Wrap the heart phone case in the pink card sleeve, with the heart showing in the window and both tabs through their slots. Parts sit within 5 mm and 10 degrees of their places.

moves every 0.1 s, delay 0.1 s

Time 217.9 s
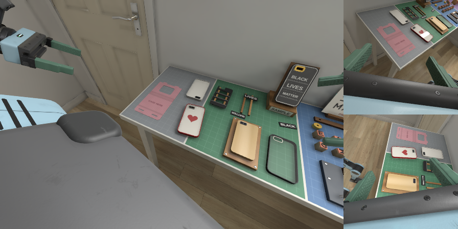C550 R571547291426552543525463589110e612569209 L428552345584549522528496404110e368576277 E540550

hold
B500501501
B500504502
B499509503
B499513505
B498517508
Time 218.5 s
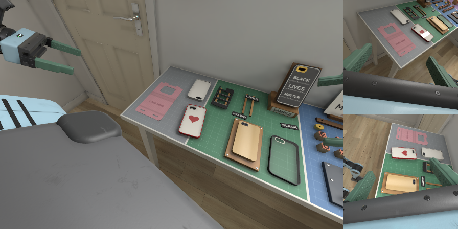C550 R571547291426552543525462589110e611569210 L428552345584549523528496404110e367576277 E540550

B498521510
B498524511
B497528512
B497531513
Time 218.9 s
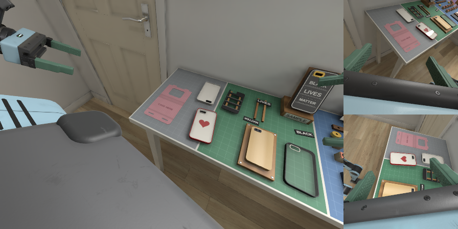C550 R571547291426552543525462589110e611569210 L428552345584549523528496404110e368576277 E540550

B497533514
B496534515
B496536516
B496538517
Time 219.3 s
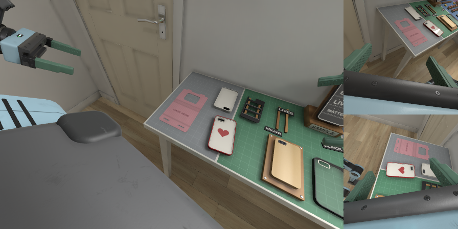C550 R571547291426552543525463589110e610569211 L428552345584549522528496404110e365576277 E540550

B496538517
B496538517
B496538517
B496537516
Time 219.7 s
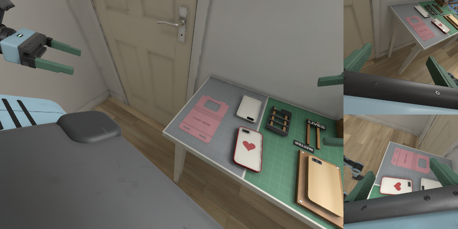C550 R571547291426552543525463589110e610569212 L428552345584549522528496404110e365576278 E540550

B497536515
B497534515
B497532514
B497529513
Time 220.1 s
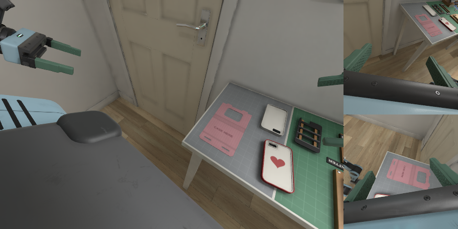C550 R571547291426552543525463589110e612569209 L428552345584549522528496404110e368576277 E540550

B497526512
B498523510
B498519508
B499515507
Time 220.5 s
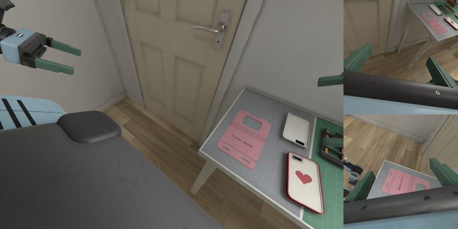C550 R571547291426552543525463589110e611569210 L428552345584549522528496404110e367576277 E540550

B499511505
B499507503
hold
hold
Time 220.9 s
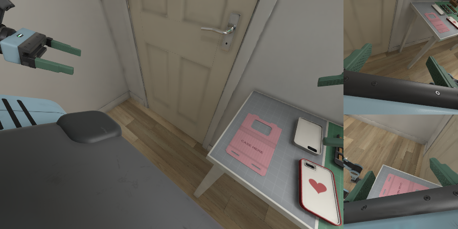C550 R571547291426552543525463589110e612569209 L428552345584549522528496404110e368576277 E540550

hold
hold
hold
E498500
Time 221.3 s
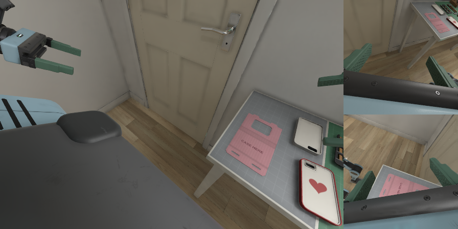C550 R571547291426552543525463589110e611569210 L428552345584549522528496404110e368576277 E540550

E482500
E454500
E419500
E390500
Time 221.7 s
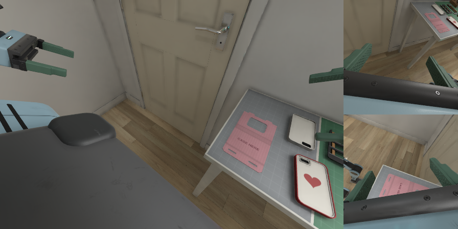C550 R567547296424552538519463591110e613569217 L421552340583549528534496406110e365576268 E536550

E374500
E374500
E390500
E421500
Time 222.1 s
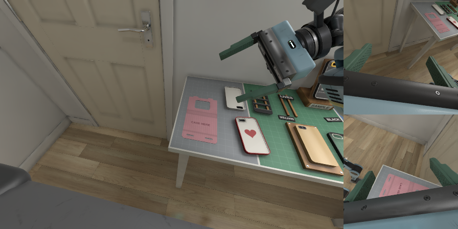C550 R522547321415552492468463587110e603569278 L375552282555549567579496438110e366576191 E504550

hold
hold
hold
hold
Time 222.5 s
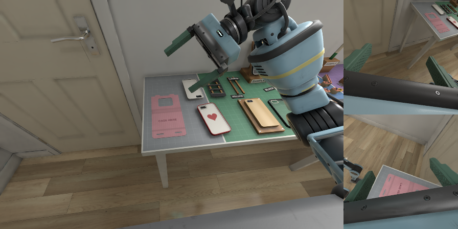C550 R504547324419552475451463579110e591569298 L367552255540549577589496455110e377576164 E492550

hold
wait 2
Le500503503
Le498510512
Le498516517
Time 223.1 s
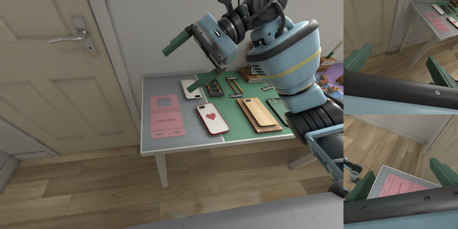C550 R503547324419552474451462579110e591569299 L367552254540549577590496456110e377578166 E492550

Le498516519
Le498515520
Le498515521
Le498514522
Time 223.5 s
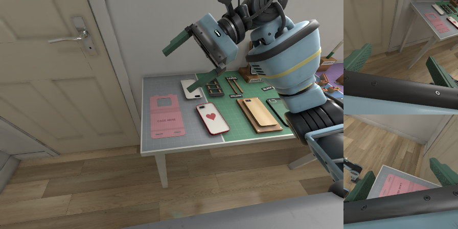C550 R503547324419552474451463579110e591569299 L367552254540549577590496456110e376583172 E492550

Le499513523
Le499512524
Le499511524
Le499510524
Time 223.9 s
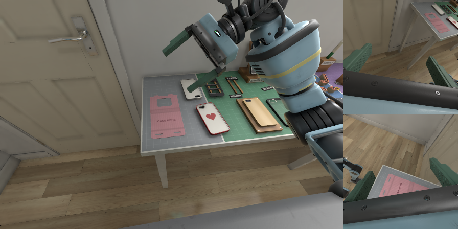C550 R503547324419552474451463579110e591569299 L367552254540549577590496456110e376590184 E492550

Le499508523
hold
hold
L500500500
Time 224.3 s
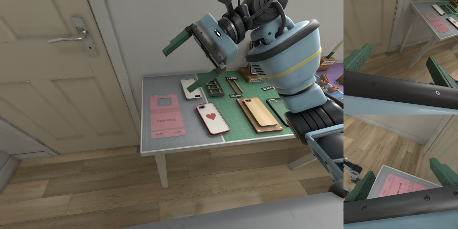C550 R503547324419552474451463579110e591569299 L367552254540549577590496456110e375592190 E492550

hold
hold
R502502501499503500500 L507502505499501501491e501499495
R504505501498507499500 L516505512499501501482e502497487
R507509501497511499500 L528509522498501502500e502494480
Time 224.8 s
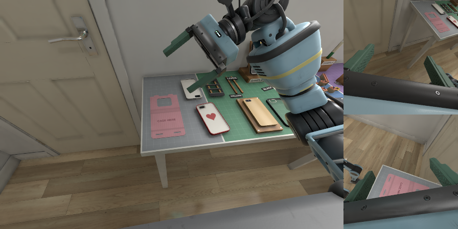C550 R504547324418552476453463580110e592569299 L369553256540550577589496455094e376592189 E492550

R510513502495515498497 L537512529497502503490e500494486
R511514503495518498500 L542513532496503503500
R511514503495518498500 L542514533496503503491
R511515503494518498500 L543514533496503503500
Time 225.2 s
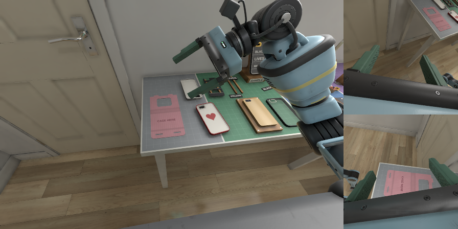C550 R508553325416553492472470591107e599572294 L384558268540556573588498453075e375590184 E492550

R512515503494518497500 L543513533496502503491
R512515503495518497500 L543513534497502503500
R512514503495518498497 L543513534497503503491
R513515503494518498500 L543513534496503502500
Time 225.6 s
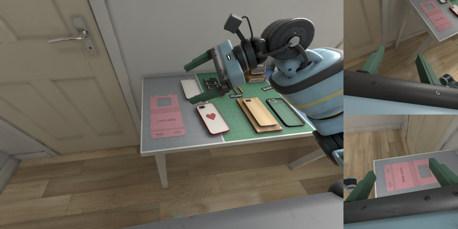C550 R513559326418556510497479598105e608574288 L403564283540562568586499449057e369583189 E492550

R513514502495518498500 L541513532496502502491
R509511501496514498500 L531510525497501502500
R506508501497509499500 L522507517499501502500
R505506501498507499500 L517505514499501501500
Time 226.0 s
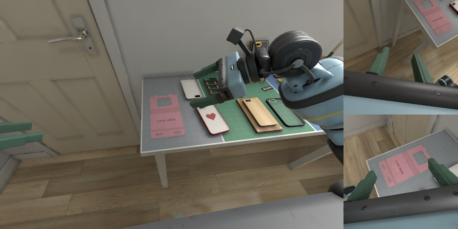C550 R517564327423560524519485597104e614575283 L418569295540567563585499447046e359563198 E492550

R505506501498507499500 L516504514499501501500
R506506501498508499500 L515505514499501501491
R507507501497509498500 L517506516498501502500e508416526
R508508501497510498500 L521507519498501502500
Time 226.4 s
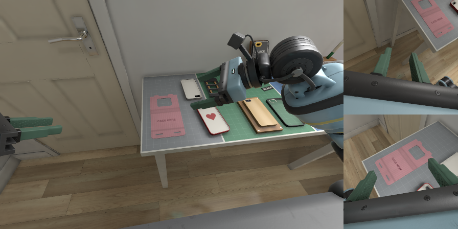C550 R519567327427562531530488595104e617575281 L425571301540569561584499446037e357535204 E492550

R508509502497510499497 L525508521498501502491
R509511502496512499500 L530509524497502502500
R512513502495516498500 L536511529496502502490
R513514501495518497500 L541513533496502503500
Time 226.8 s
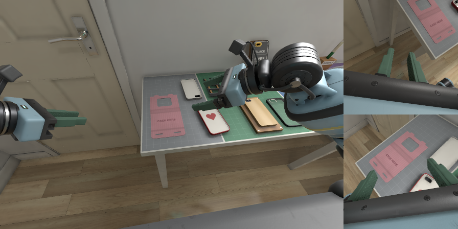C550 R523571328435565539546492589101e619575279 L437575310539573557582500443021e366508223 E492550

R514515501495518498500 L542514534497503503492e535490562
R514515501494518498500 L541513533497503503500e529508556
R514515501494518498497 L540512533497502503490e525520551
R514515501495518497500 L534510528497502503500e520522541
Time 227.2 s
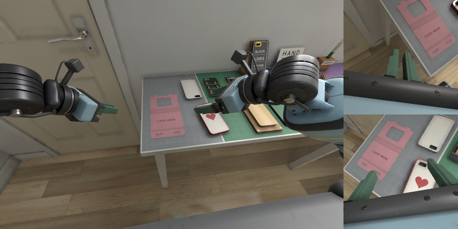C550 R529578329449571549568497573101e620576277 L456581324538578551580500440003e380503250 E492550

R514515501495518497500 L524507521e514520528
R514514500494518498500 L512503512499501501500e506513514
R514515499494518498500 L503501505
R514515499495518497500
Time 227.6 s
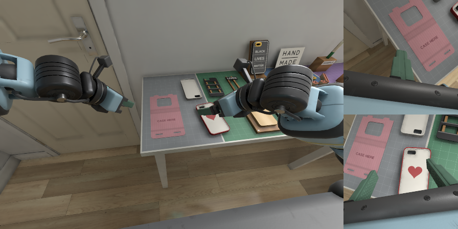C550 R536584329466576555585500553098e619578277 L465584332537580547579500438000e387511263 E492550

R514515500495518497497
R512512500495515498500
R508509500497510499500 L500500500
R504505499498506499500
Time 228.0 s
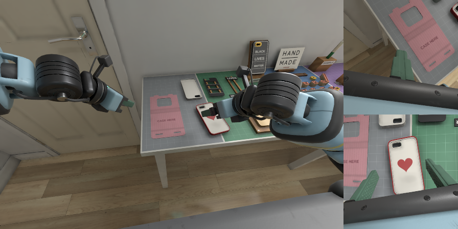C550 R541590329482581555595500531095e617580278 L465584332537580547579500438000e387511263 E492550

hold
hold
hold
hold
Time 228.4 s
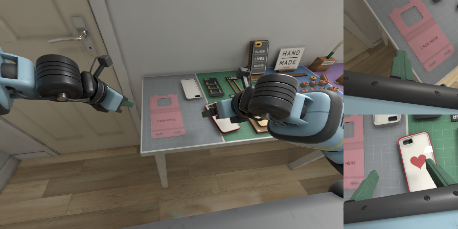C550 R542591328484582555596500527095e616580278 L465584332537580547579500438000e387511263 E492550

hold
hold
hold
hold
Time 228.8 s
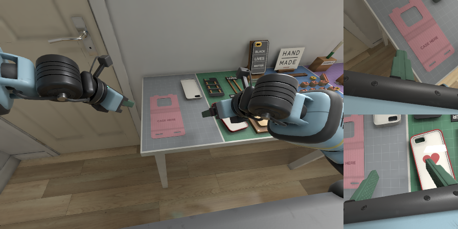C550 R542591329484582555596500528095e616580278 L465584332537580547579500438000e387511263 E492550

L499500500
L497500501 B499498500
L495500501 B498496500
R501500500 L494500502 B497494500
L492500503 B496492500
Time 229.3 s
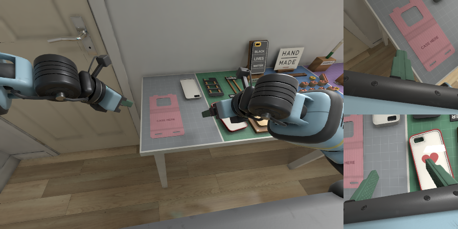C550 R542591329484582555596500528095e616580278 L463584332537580547579500438000e386511263 E492550

L490500503 B496490500
L488500503 B495488500
L487500504 B494487500
L487500504 B494487500
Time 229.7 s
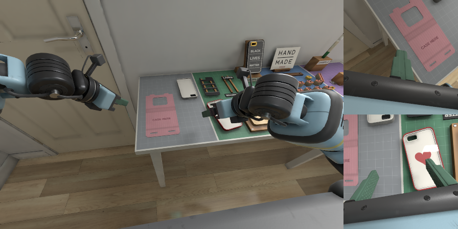C550 R542591329484582555596500528095e615580278 L459584334537580547579500438000e383512261 E492550

L486499505 B494486500
L485500505 B494486500
L485500504 B493486500
L486500504 B493486500
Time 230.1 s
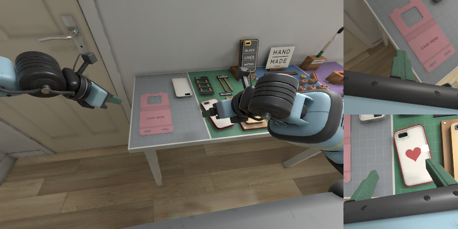C550 R542591329484582555596500528095e616580278 L452584336537580547579500438000e380514258 E492550

L486500504 B494487500
L488500504 B495489500
L490501504 B496490500
L491500503 B496492500
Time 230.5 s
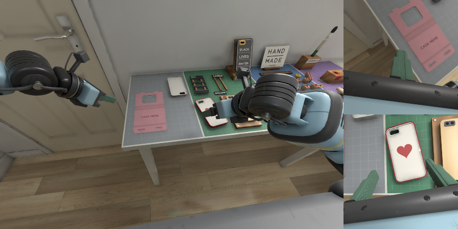C550 R542591329484582555596500528095e615580278 L447584337537580547579500438000e378515257 E492550

L493500502 B497493500
L495500501 B498495500
hold
hold
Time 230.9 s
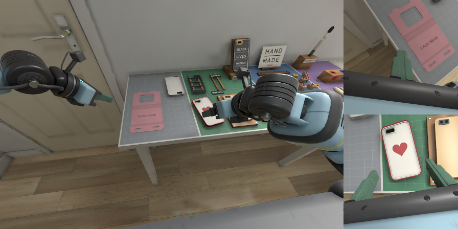C550 R542591329484582555596500528095e616580278 L444584338537580547579500438000e377516255 E492550

hold
hold
hold
R497509515500499500500
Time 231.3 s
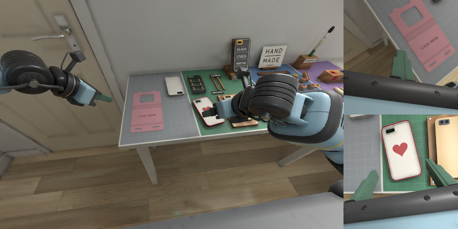C550 R542591329484582555596500528095e616580278 L444584338537580547579500438000e377516255 E492550

R494518529500497500500
R493523530500497500500
R494522524
R496521515
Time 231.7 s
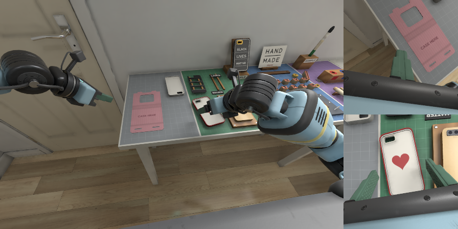C550 R540598339483582554595500530095e614582278 L444584338537580547579500438000e377516255 E492550

R497519509
R498514505
R499508503
hold
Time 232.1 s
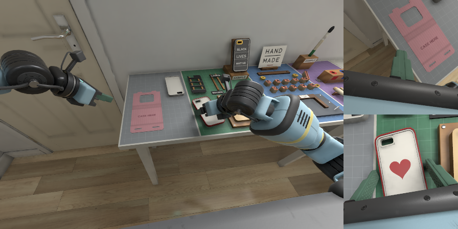C550 R538605343483582555595500531095e612585278 L444584338537580547579500438000e377516255 E492550

hold
R500500500500499500481
hold
hold
hold
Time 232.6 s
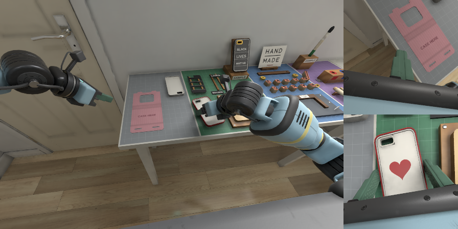C550 R538605343482582554595500531082e612586278 L444584338537580547579500438000e377516255 E492550

hold
R500500500500500500494
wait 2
R500490500
R498479500
R493473500500496500500
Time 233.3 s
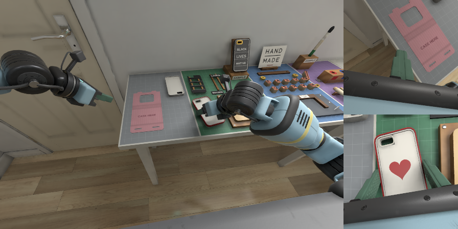C550 R538604343482582554595500531082e612585278 L444584338537580547579500438000e377516255 E492550

R486475500500492500500
R477485499500487500500
R470495498500482500500
R467499497500480501500
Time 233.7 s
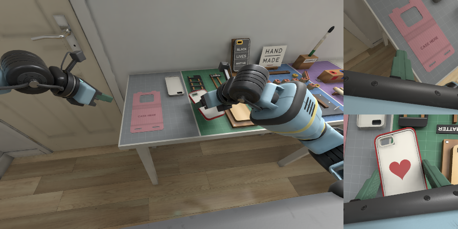C550 R531594342475582551589500545082e607582284 L444584338537580547579500438000e377516255 E492550

R467500497500480501500
R467500497500481500500
R468500497500481500500
R468500497500480500500
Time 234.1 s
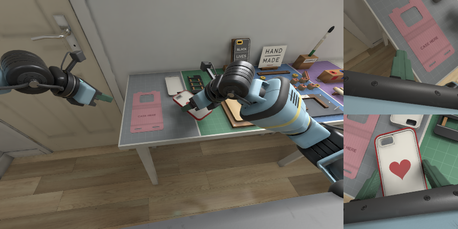C550 R518594342462582543575500566082e602582287 L444584338537580547579500438000e377516255 E492550

R468499497500480501500
R468499496500481501500
R468500496500481500500
R469500496500481500500
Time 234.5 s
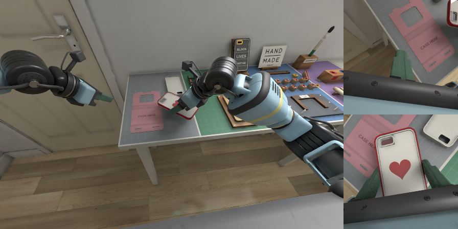C550 R503594340450582528549500587082e591581293 L444584338537580547579500438000e377516255 E492550

R469499496500480500500
R469500496500480500500
R469500496500481501500
R469501496500481501500
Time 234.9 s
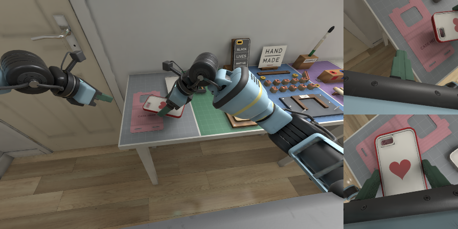C550 R491594339445582514525500597082e583579297 L444584338537580547579500438000e377516255 E492550

R470502496501481500500
R473507496501482500500
R477511497500485500500
R485512498500490500500
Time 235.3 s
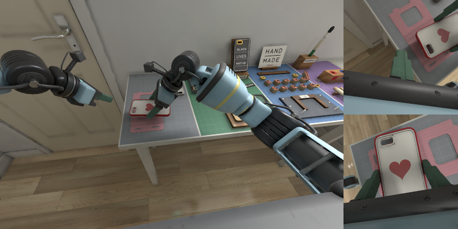C550 R478596337443582499497500600082e571577300 L444584338537580547579500438000e377516255 E492550

R493509499500495500500
R498505500
L500500500
hold
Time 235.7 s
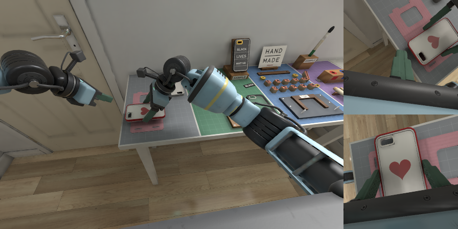C550 R474600336443582493488500599082e567577300 L444584338537580547579500438000e377516255 E492550

hold
R501505501
R502510502
R502511501
R501508500
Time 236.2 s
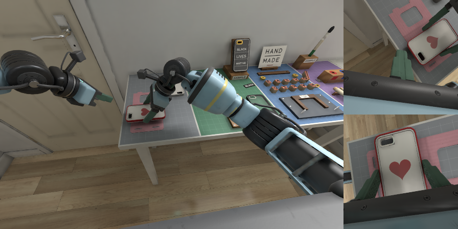C550 R474602337443582493488500599082e567578300 L444584338537580547579500438000e377516255 E492550

R500505500
R500503500500500500511
hold
hold
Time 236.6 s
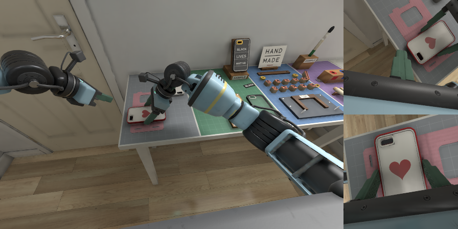C550 R474605337443582493488500599092e567579299 L444584338537580547579500438000e377516255 E492550

hold
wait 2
R500490500
R499481502
R498483510
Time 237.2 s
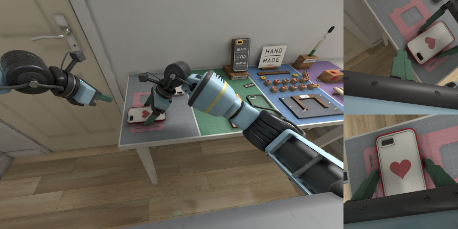C550 R474603337443582493488500599093e567579299 L444584338537580547579500438000e377516255 E492550

R496492519500500500460
R494498532500500500460
R492503542500500500460
R492505541500500500460
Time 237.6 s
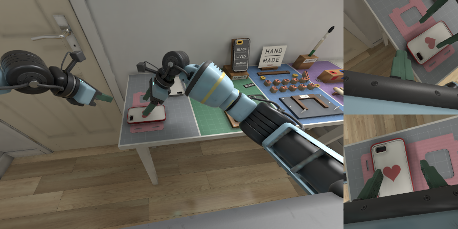C550 R473598345443582493488500599068e562573302 L444584338537580547579500438000e377516256 E492550

R493506535501500500462
R494507529
R496512519
R498516510
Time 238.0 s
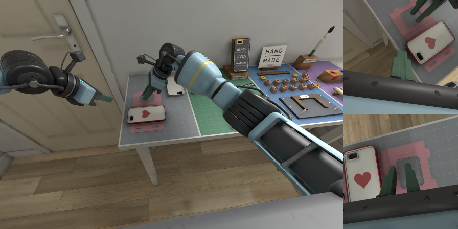C550 R470601361443582493487500599016e545562303 L444584338537580547579500438000e377516255 E492550

R500515504
R500509501
R500507500
hold
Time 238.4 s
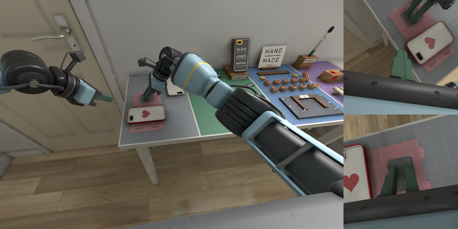C550 R469605363443582493487499599016e543562302 L444584338537580547579500438000e377516256 E492550

hold
R501504500500500499508
R501501500500500499518 L500501500
L504503496500501500500
L510505490500503500500
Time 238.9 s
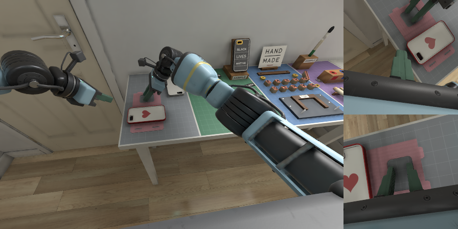C550 R470605363443582493488499599031e543562302 L444584338537580547579500438000e377516255 E492550

R501499495 L518510481501506499500
R501498491 L524515474501508499500
R502498483 L528518469501509499500
R503499475 L530518467501510499500
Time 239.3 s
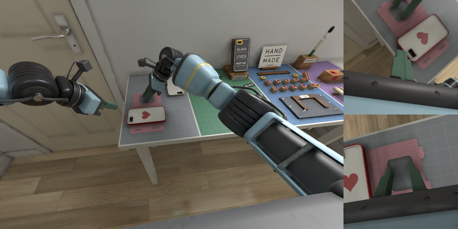C550 R470605361443582493488499599031e546564302 L451588331541579545574500433000e377516256 E492550

R505500472 L529518468500509499500e502509507
R504500472 L527517470500508499500
R502500479 L520513478501507499500
R501501487 L513508486501505499500
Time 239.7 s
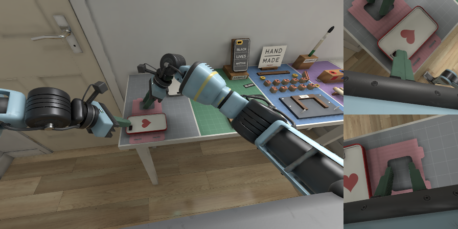C550 R471605350443582494488499599031e558572302 L463596317548578540564500423000e378519258 E492550

R501501494 L506504493
hold
R500499500 L500500500
R500499500499500500490
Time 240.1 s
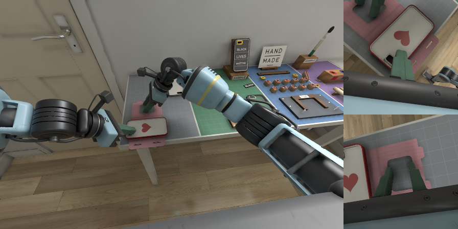C550 R472605346443582493488499599031e561574301 L467598314550578539561500421000e379521260 E492550

hold
hold
hold
R500499500500500500478
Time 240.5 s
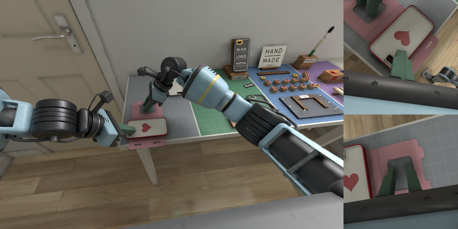C550 R472605346443582493488500599021e560574301 L467598314550578539561500421000e379521260 E492550

R499493501
R499488504501500500500
R498492516502501500500
R496498530503503501500
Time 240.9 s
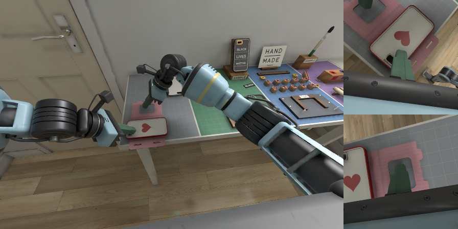C550 R471602348443582494488499599000e559571302 L467598314550578539561500421000e379521260 E492550

R495501535503503501500
R496502530503503500500
R497501518
hold
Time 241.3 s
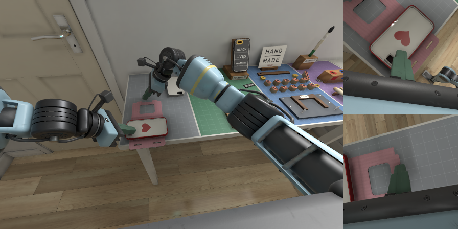C550 R470602360442582498491496600000e552567303 L467598314550578539561500421000e379521259 E492550

hold
hold
R501506498501501500500 L500506500
R501511496 L501512500499501500500
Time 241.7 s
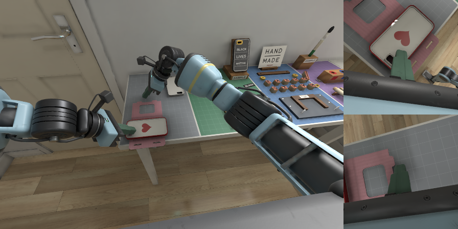C550 R469602362442582499492495600000e550565303 L467598314550578539561500421000e379521260 E492550

R501512495500501501500 L501513500
R501507496500501501500 L500510500500500500500
R501504495e505509498 L499510499
R501503493e504508498
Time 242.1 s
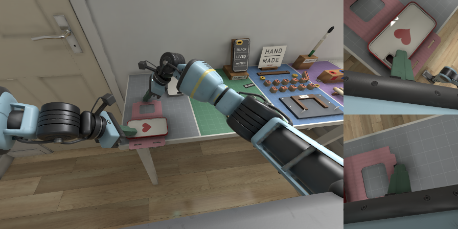C550 R470605360441581502494494600000e553569303 L467601314551577539560500420000e379524261 E492550

R501499494
R500494495498499500500
R499489495497498501500
R498485494497497501500
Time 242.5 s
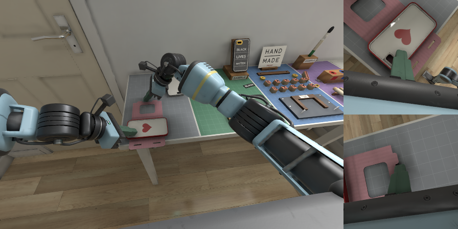C550 R471604359442581502494493600000e555571302 L467601314551577539560500420000e378524260 E492550

R499485492497497501500
R499485491497497501500
R499487490496497502500
R499490491
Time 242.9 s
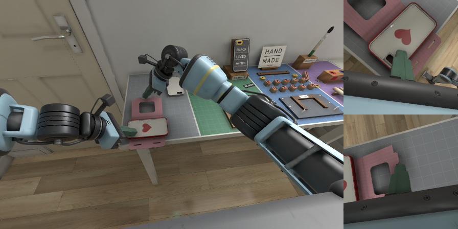C550 R471597357440580498491496600000e556568303 L467601314551577539560500420000e378524261 E492550

R497502501497498501500
R497513515498498501500
R498522515
R499524508
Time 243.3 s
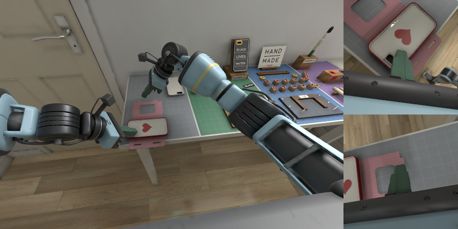C550 R470599359439579493488499599000e551567303 L467601314551577539560500420000e378524261 E492550

R500517502
hold
hold
hold
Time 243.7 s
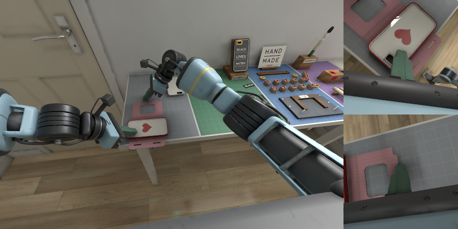C550 R470604360439579493488499599000e550568303 L467601314551577539560500420000e378524261 E492550

hold
R500501502
R499501502
hold
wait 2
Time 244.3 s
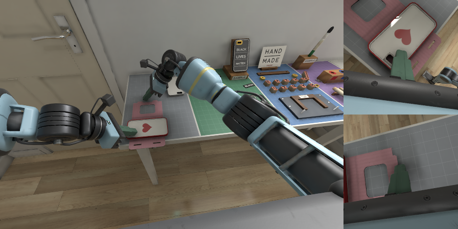C550 R470605360439579494488499599000e549568303 L467601314551577539560500420000e378524261 E492550

R502504501503504498500
R503507500505507495500
R503507496504506496500
R502504494
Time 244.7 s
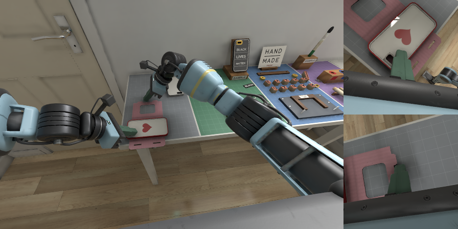C550 R470605360441581500493495600000e553570302 L467601314551577539560500420000e378524261 E492550

R501504494
hold
hold
hold
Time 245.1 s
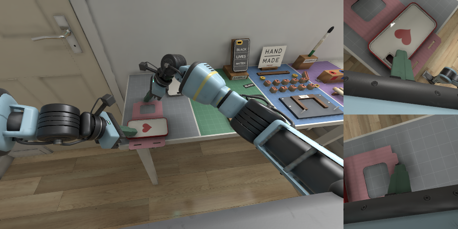C550 R471605359442581504496493600000e556571302 L467601314551577539560500420000e378524261 E492550

R500503497
R500501497
R500500497
R500497497498499500500
R499494497
R499492496498498501500
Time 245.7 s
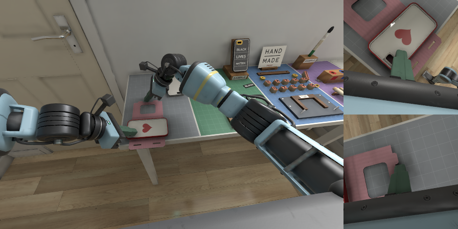C550 R471605359442581503496493600000e556571302 L467601314551577539560500420000e378524261 E492550

R499491495497498501500
R499490494497498501500
R498489493497497501500
R499488492497497502500
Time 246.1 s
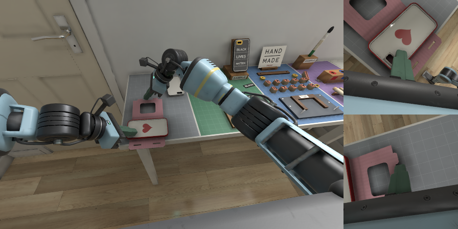C550 R471600358441581501494495600000e556569303 L467601314551577539560500420000e378524261 E492550

R499489491497498502500
R499491491497498501500
R499495493
hold
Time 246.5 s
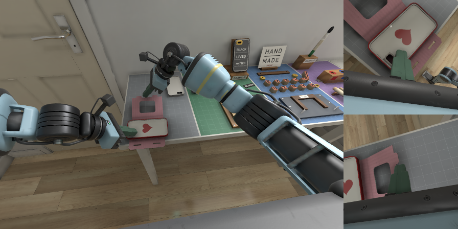C550 R472595356439579498493496600000e558568303 L467601314551577539560500420000e378524261 E492550

hold
hold
R498510506498499500500
R498517515497499501500
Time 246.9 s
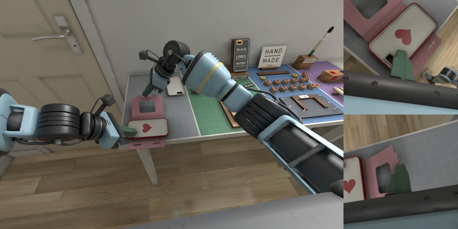C550 R472594356439579498492497600000e557568304 L467601314551577539560500420000e378524261 E492550

R499522514
R499523507
R500517502
hold
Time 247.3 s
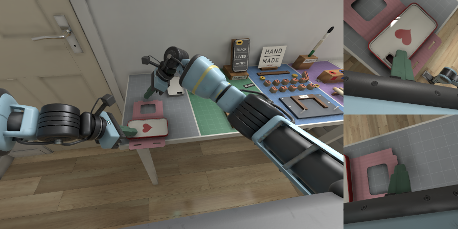C550 R471603360438579495491499600000e552569303 L467601314551577539560500420000e378524261 E492550

hold
hold
R500504500
R500505498
R500504496
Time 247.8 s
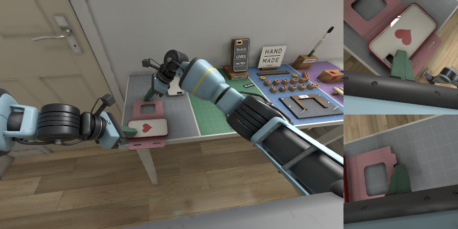C550 R471604360438579495491499600000e553569303 L467601314551577539560500420000e378524261 E492550

R500501495
R500494497
R500487496
R500479494
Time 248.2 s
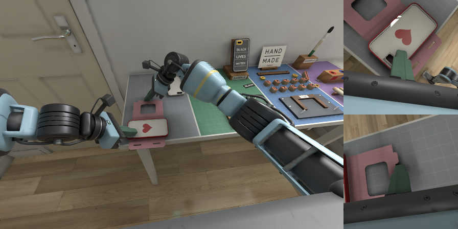C550 R472604359438579496492499600000e555570302 L467601314551577539560500420000e378524261 E492550

R500475491
R500472485e509498502
R501471479
R501474473
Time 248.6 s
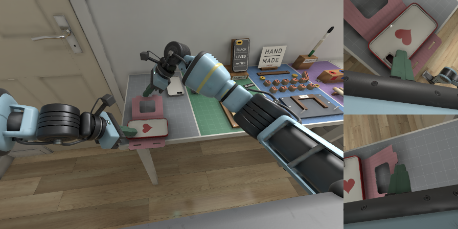C550 R472593355438579496492499600000e558568304 L467601314551577539560500420000e378524261 E492550

R502478470
R502484467
R502490469
R502495480
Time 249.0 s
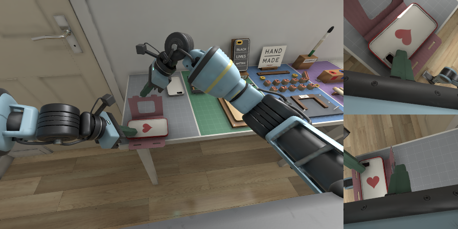C550 R473584342438579496492499600000e565569303 L467601314551577539560500420000e378524261 E492550

hold
hold
hold
R501513489
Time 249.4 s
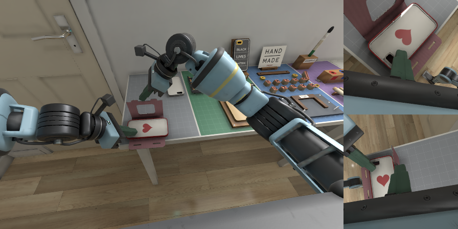C550 R473582337438579495491499600000e567570303 L467601314551577539560500420000e378524261 E492550

R503523477500501500500
R503521471
R503512471
R502509472
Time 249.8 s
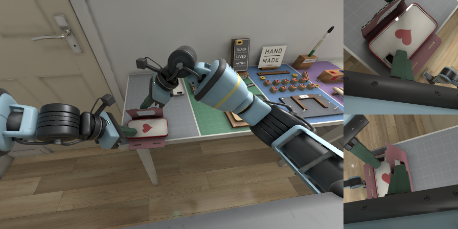C550 R474589329438579496493499600000e572576300 L467601314551577539560500420000e378524261 E492550

R502506477
R500494494
R499484509
R499486507
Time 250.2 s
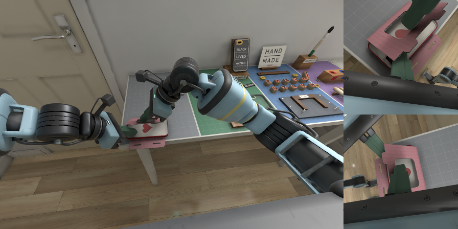C550 R475590321438579496493499600000e575579299 L467601314551577539560500420000e378524261 E492550

R500496498
hold
hold
R500501501
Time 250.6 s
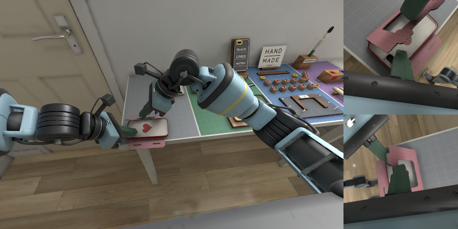C550 R475587321438579496492499600000e574577300 L467601314551577539560500420000e378524261 E492550

hold
R500501500
R500503497
R500506495500501500500 L498509500
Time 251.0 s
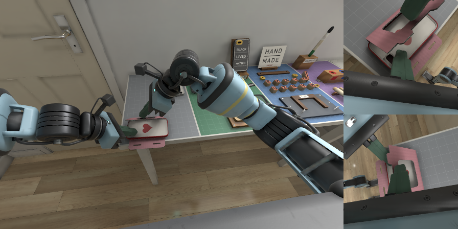C550 R475587321438579496492499600000e574578299 L467601314551577539560500420000e378524261 E492550

R500508493 L498504500
R500509493 L498498499
R500510493 L496493490
R500511493 L496490480
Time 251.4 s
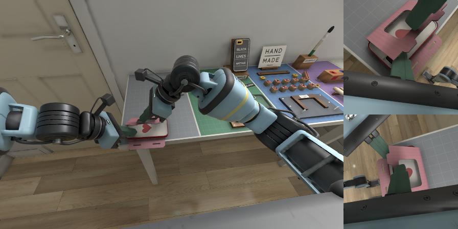C550 R475590318438579497493499600000e576580298 L467600313550578538561500420000e378522259 E492550

R500513492 L502491474500502500500
R500514493 L509497472500504500500
R501515495 L516507469500504501500
R501515496 L520516468499502501500
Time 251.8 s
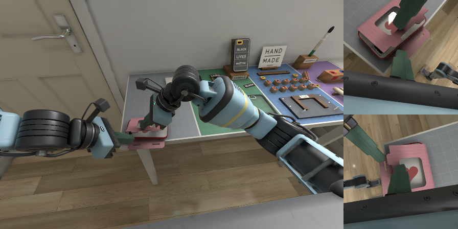C550 R475596315438579497493499600000e577583296 L469598302551578536558500418000e375524257 E492550

R500513497 L521522477
R500512498 L518525488
R500511500 L510522495
R500510500 L503515499
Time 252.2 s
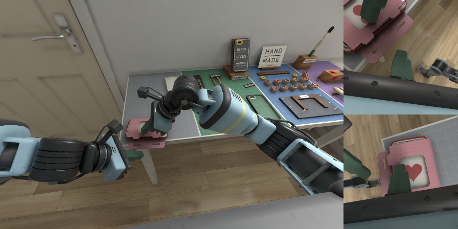C550 R475600314438579497493499600000e578585294 L476606294551578535557500418000e378533262 E492550

R500510500 L500508500
R500510500
hold
hold
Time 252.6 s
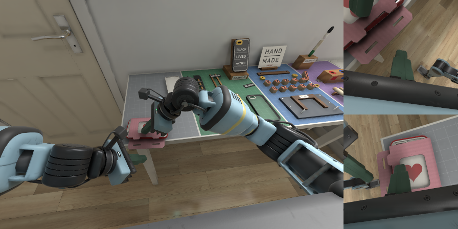C550 R475601314437578497493498600000e578586294 L477610293551578535557500418000e379537264 E492550

R500510500499500498500
hold
L499500502
hold
L499501502
hold
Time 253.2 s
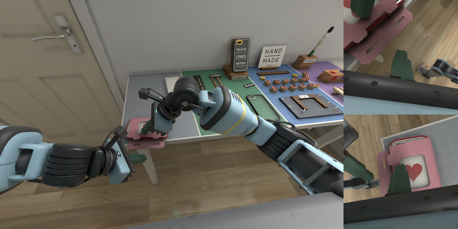C550 R475601314437578497493499600000e578586294 L477610294551578535557500418000e379537264 E492550

hold
L499500507500501500500
R500510499 L497500514
L497500514500501500500
R500510498 L498499511500501500500
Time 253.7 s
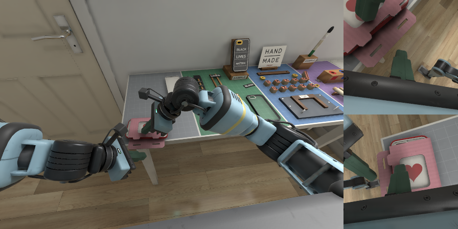C550 R475601314437578497493499600000e578586294 L476610297551578535556500417000e379535264 E492550

L499496508500501500500
L499493505
L499491506
L499490508
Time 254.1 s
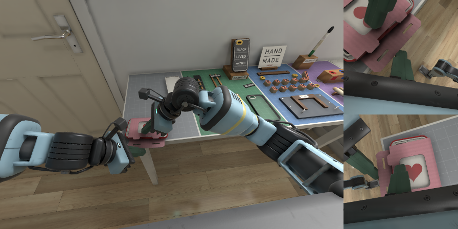C550 R475601314437578497493498600000e578586294 L476608299552578534555499416000e380531264 E492550

L499490510
L499490511
R500510497 L499492512
L498494513
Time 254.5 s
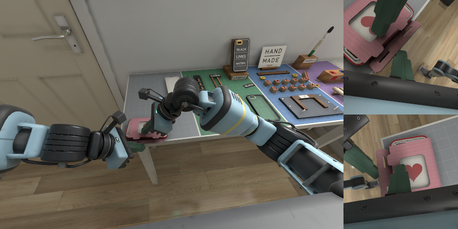C550 R475601314437578497493498600000e578586294 L476604301552578534555500416000e380527264 E492550

R500510495 L498497513
L499498512e503499502
R500510495 L498499513e500503501
L498500513e499505501
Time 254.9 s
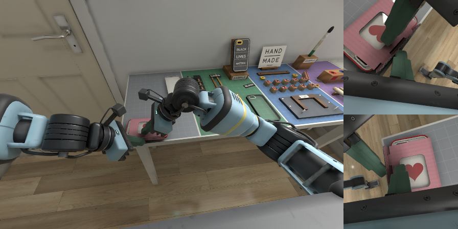C550 R475601313437578498494498600000e579586294 L475602305552578534555500416000e382524264 E492550

Re498505496 L498500512
L498500513
hold
L499500510
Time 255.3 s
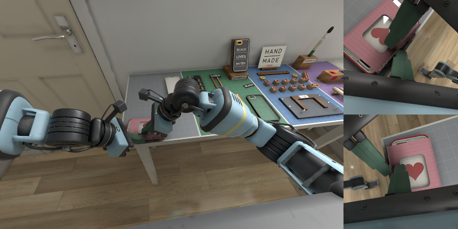C550 R476601314437578499494497600000e578587294 L475602307553579532554498416000e382525265 E492550

L499499504
L499498497
L500497485
L501495476
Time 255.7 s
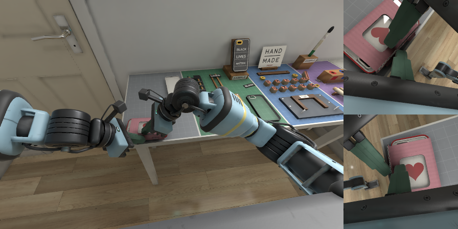C550 R475601313437578498494497600000e578587293 L475602305552579533555499416000e380526263 E492550

L501497481
hold
hold
hold
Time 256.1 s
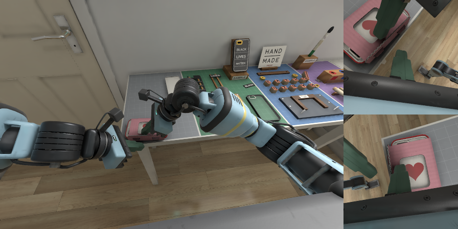C550 R475601313437578498494498600000e578587293 L476601300552578534555500417000e379527262 E492550

hold
hold
L500501499
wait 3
R500497499 L497494500
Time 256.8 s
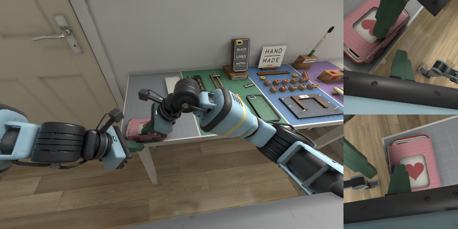C550 R475601313437578498494498600000e578587293 L476601299552578534555500417000e379528262 E492550

R502484500 L493487500
R513469504 L484479500
R528464504500500500540 L475473499500500500540
R538464505500500500540 L470471498500500500540
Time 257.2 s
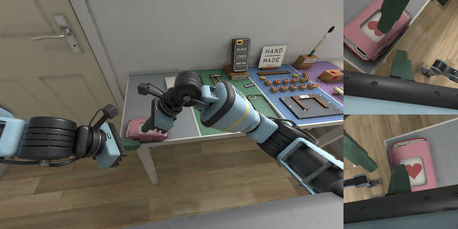C550 R480592314438579496493499600000e582582296 L471594299552578534555500417000e374520253 E492550

R541465505500500500540 L468473498500500500540
R536471505499500500540 L471478499500500500540
R527479504499500500540 L477484499500500500540
R515489503500499499538 L487492500499500500535
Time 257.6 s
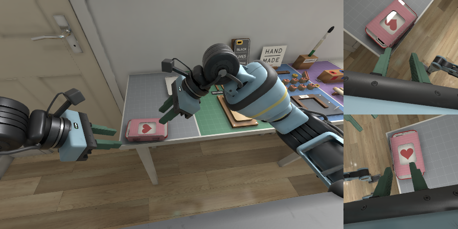C550 R494580315438578497494499600042e591576296 L459584298552578535555500417045e368517241 E492550

hold
R500501500500500500500
hold
R500500500
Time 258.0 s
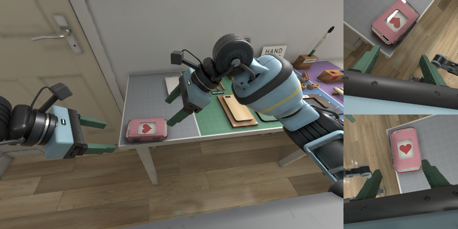C550 R498577316439579496493499600080e593575296 L456582298552578534555499417080e366518237 E492550

hold
hold
hold
hold
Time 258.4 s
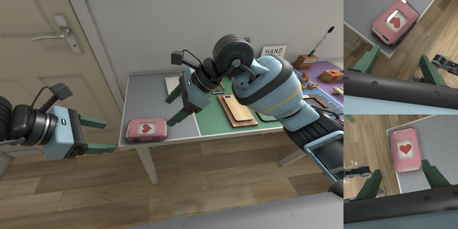C550 R498577316438579496493499600080e593575296 L456582298552578534555499417080e366518237 E492550

hold
hold
hold
hold
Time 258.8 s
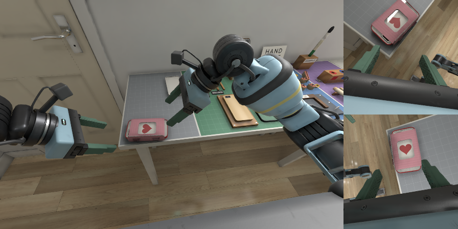C550 R498577316438579496493499600080e593575296 L456582298552578534555499417080e366518237 E492550

done
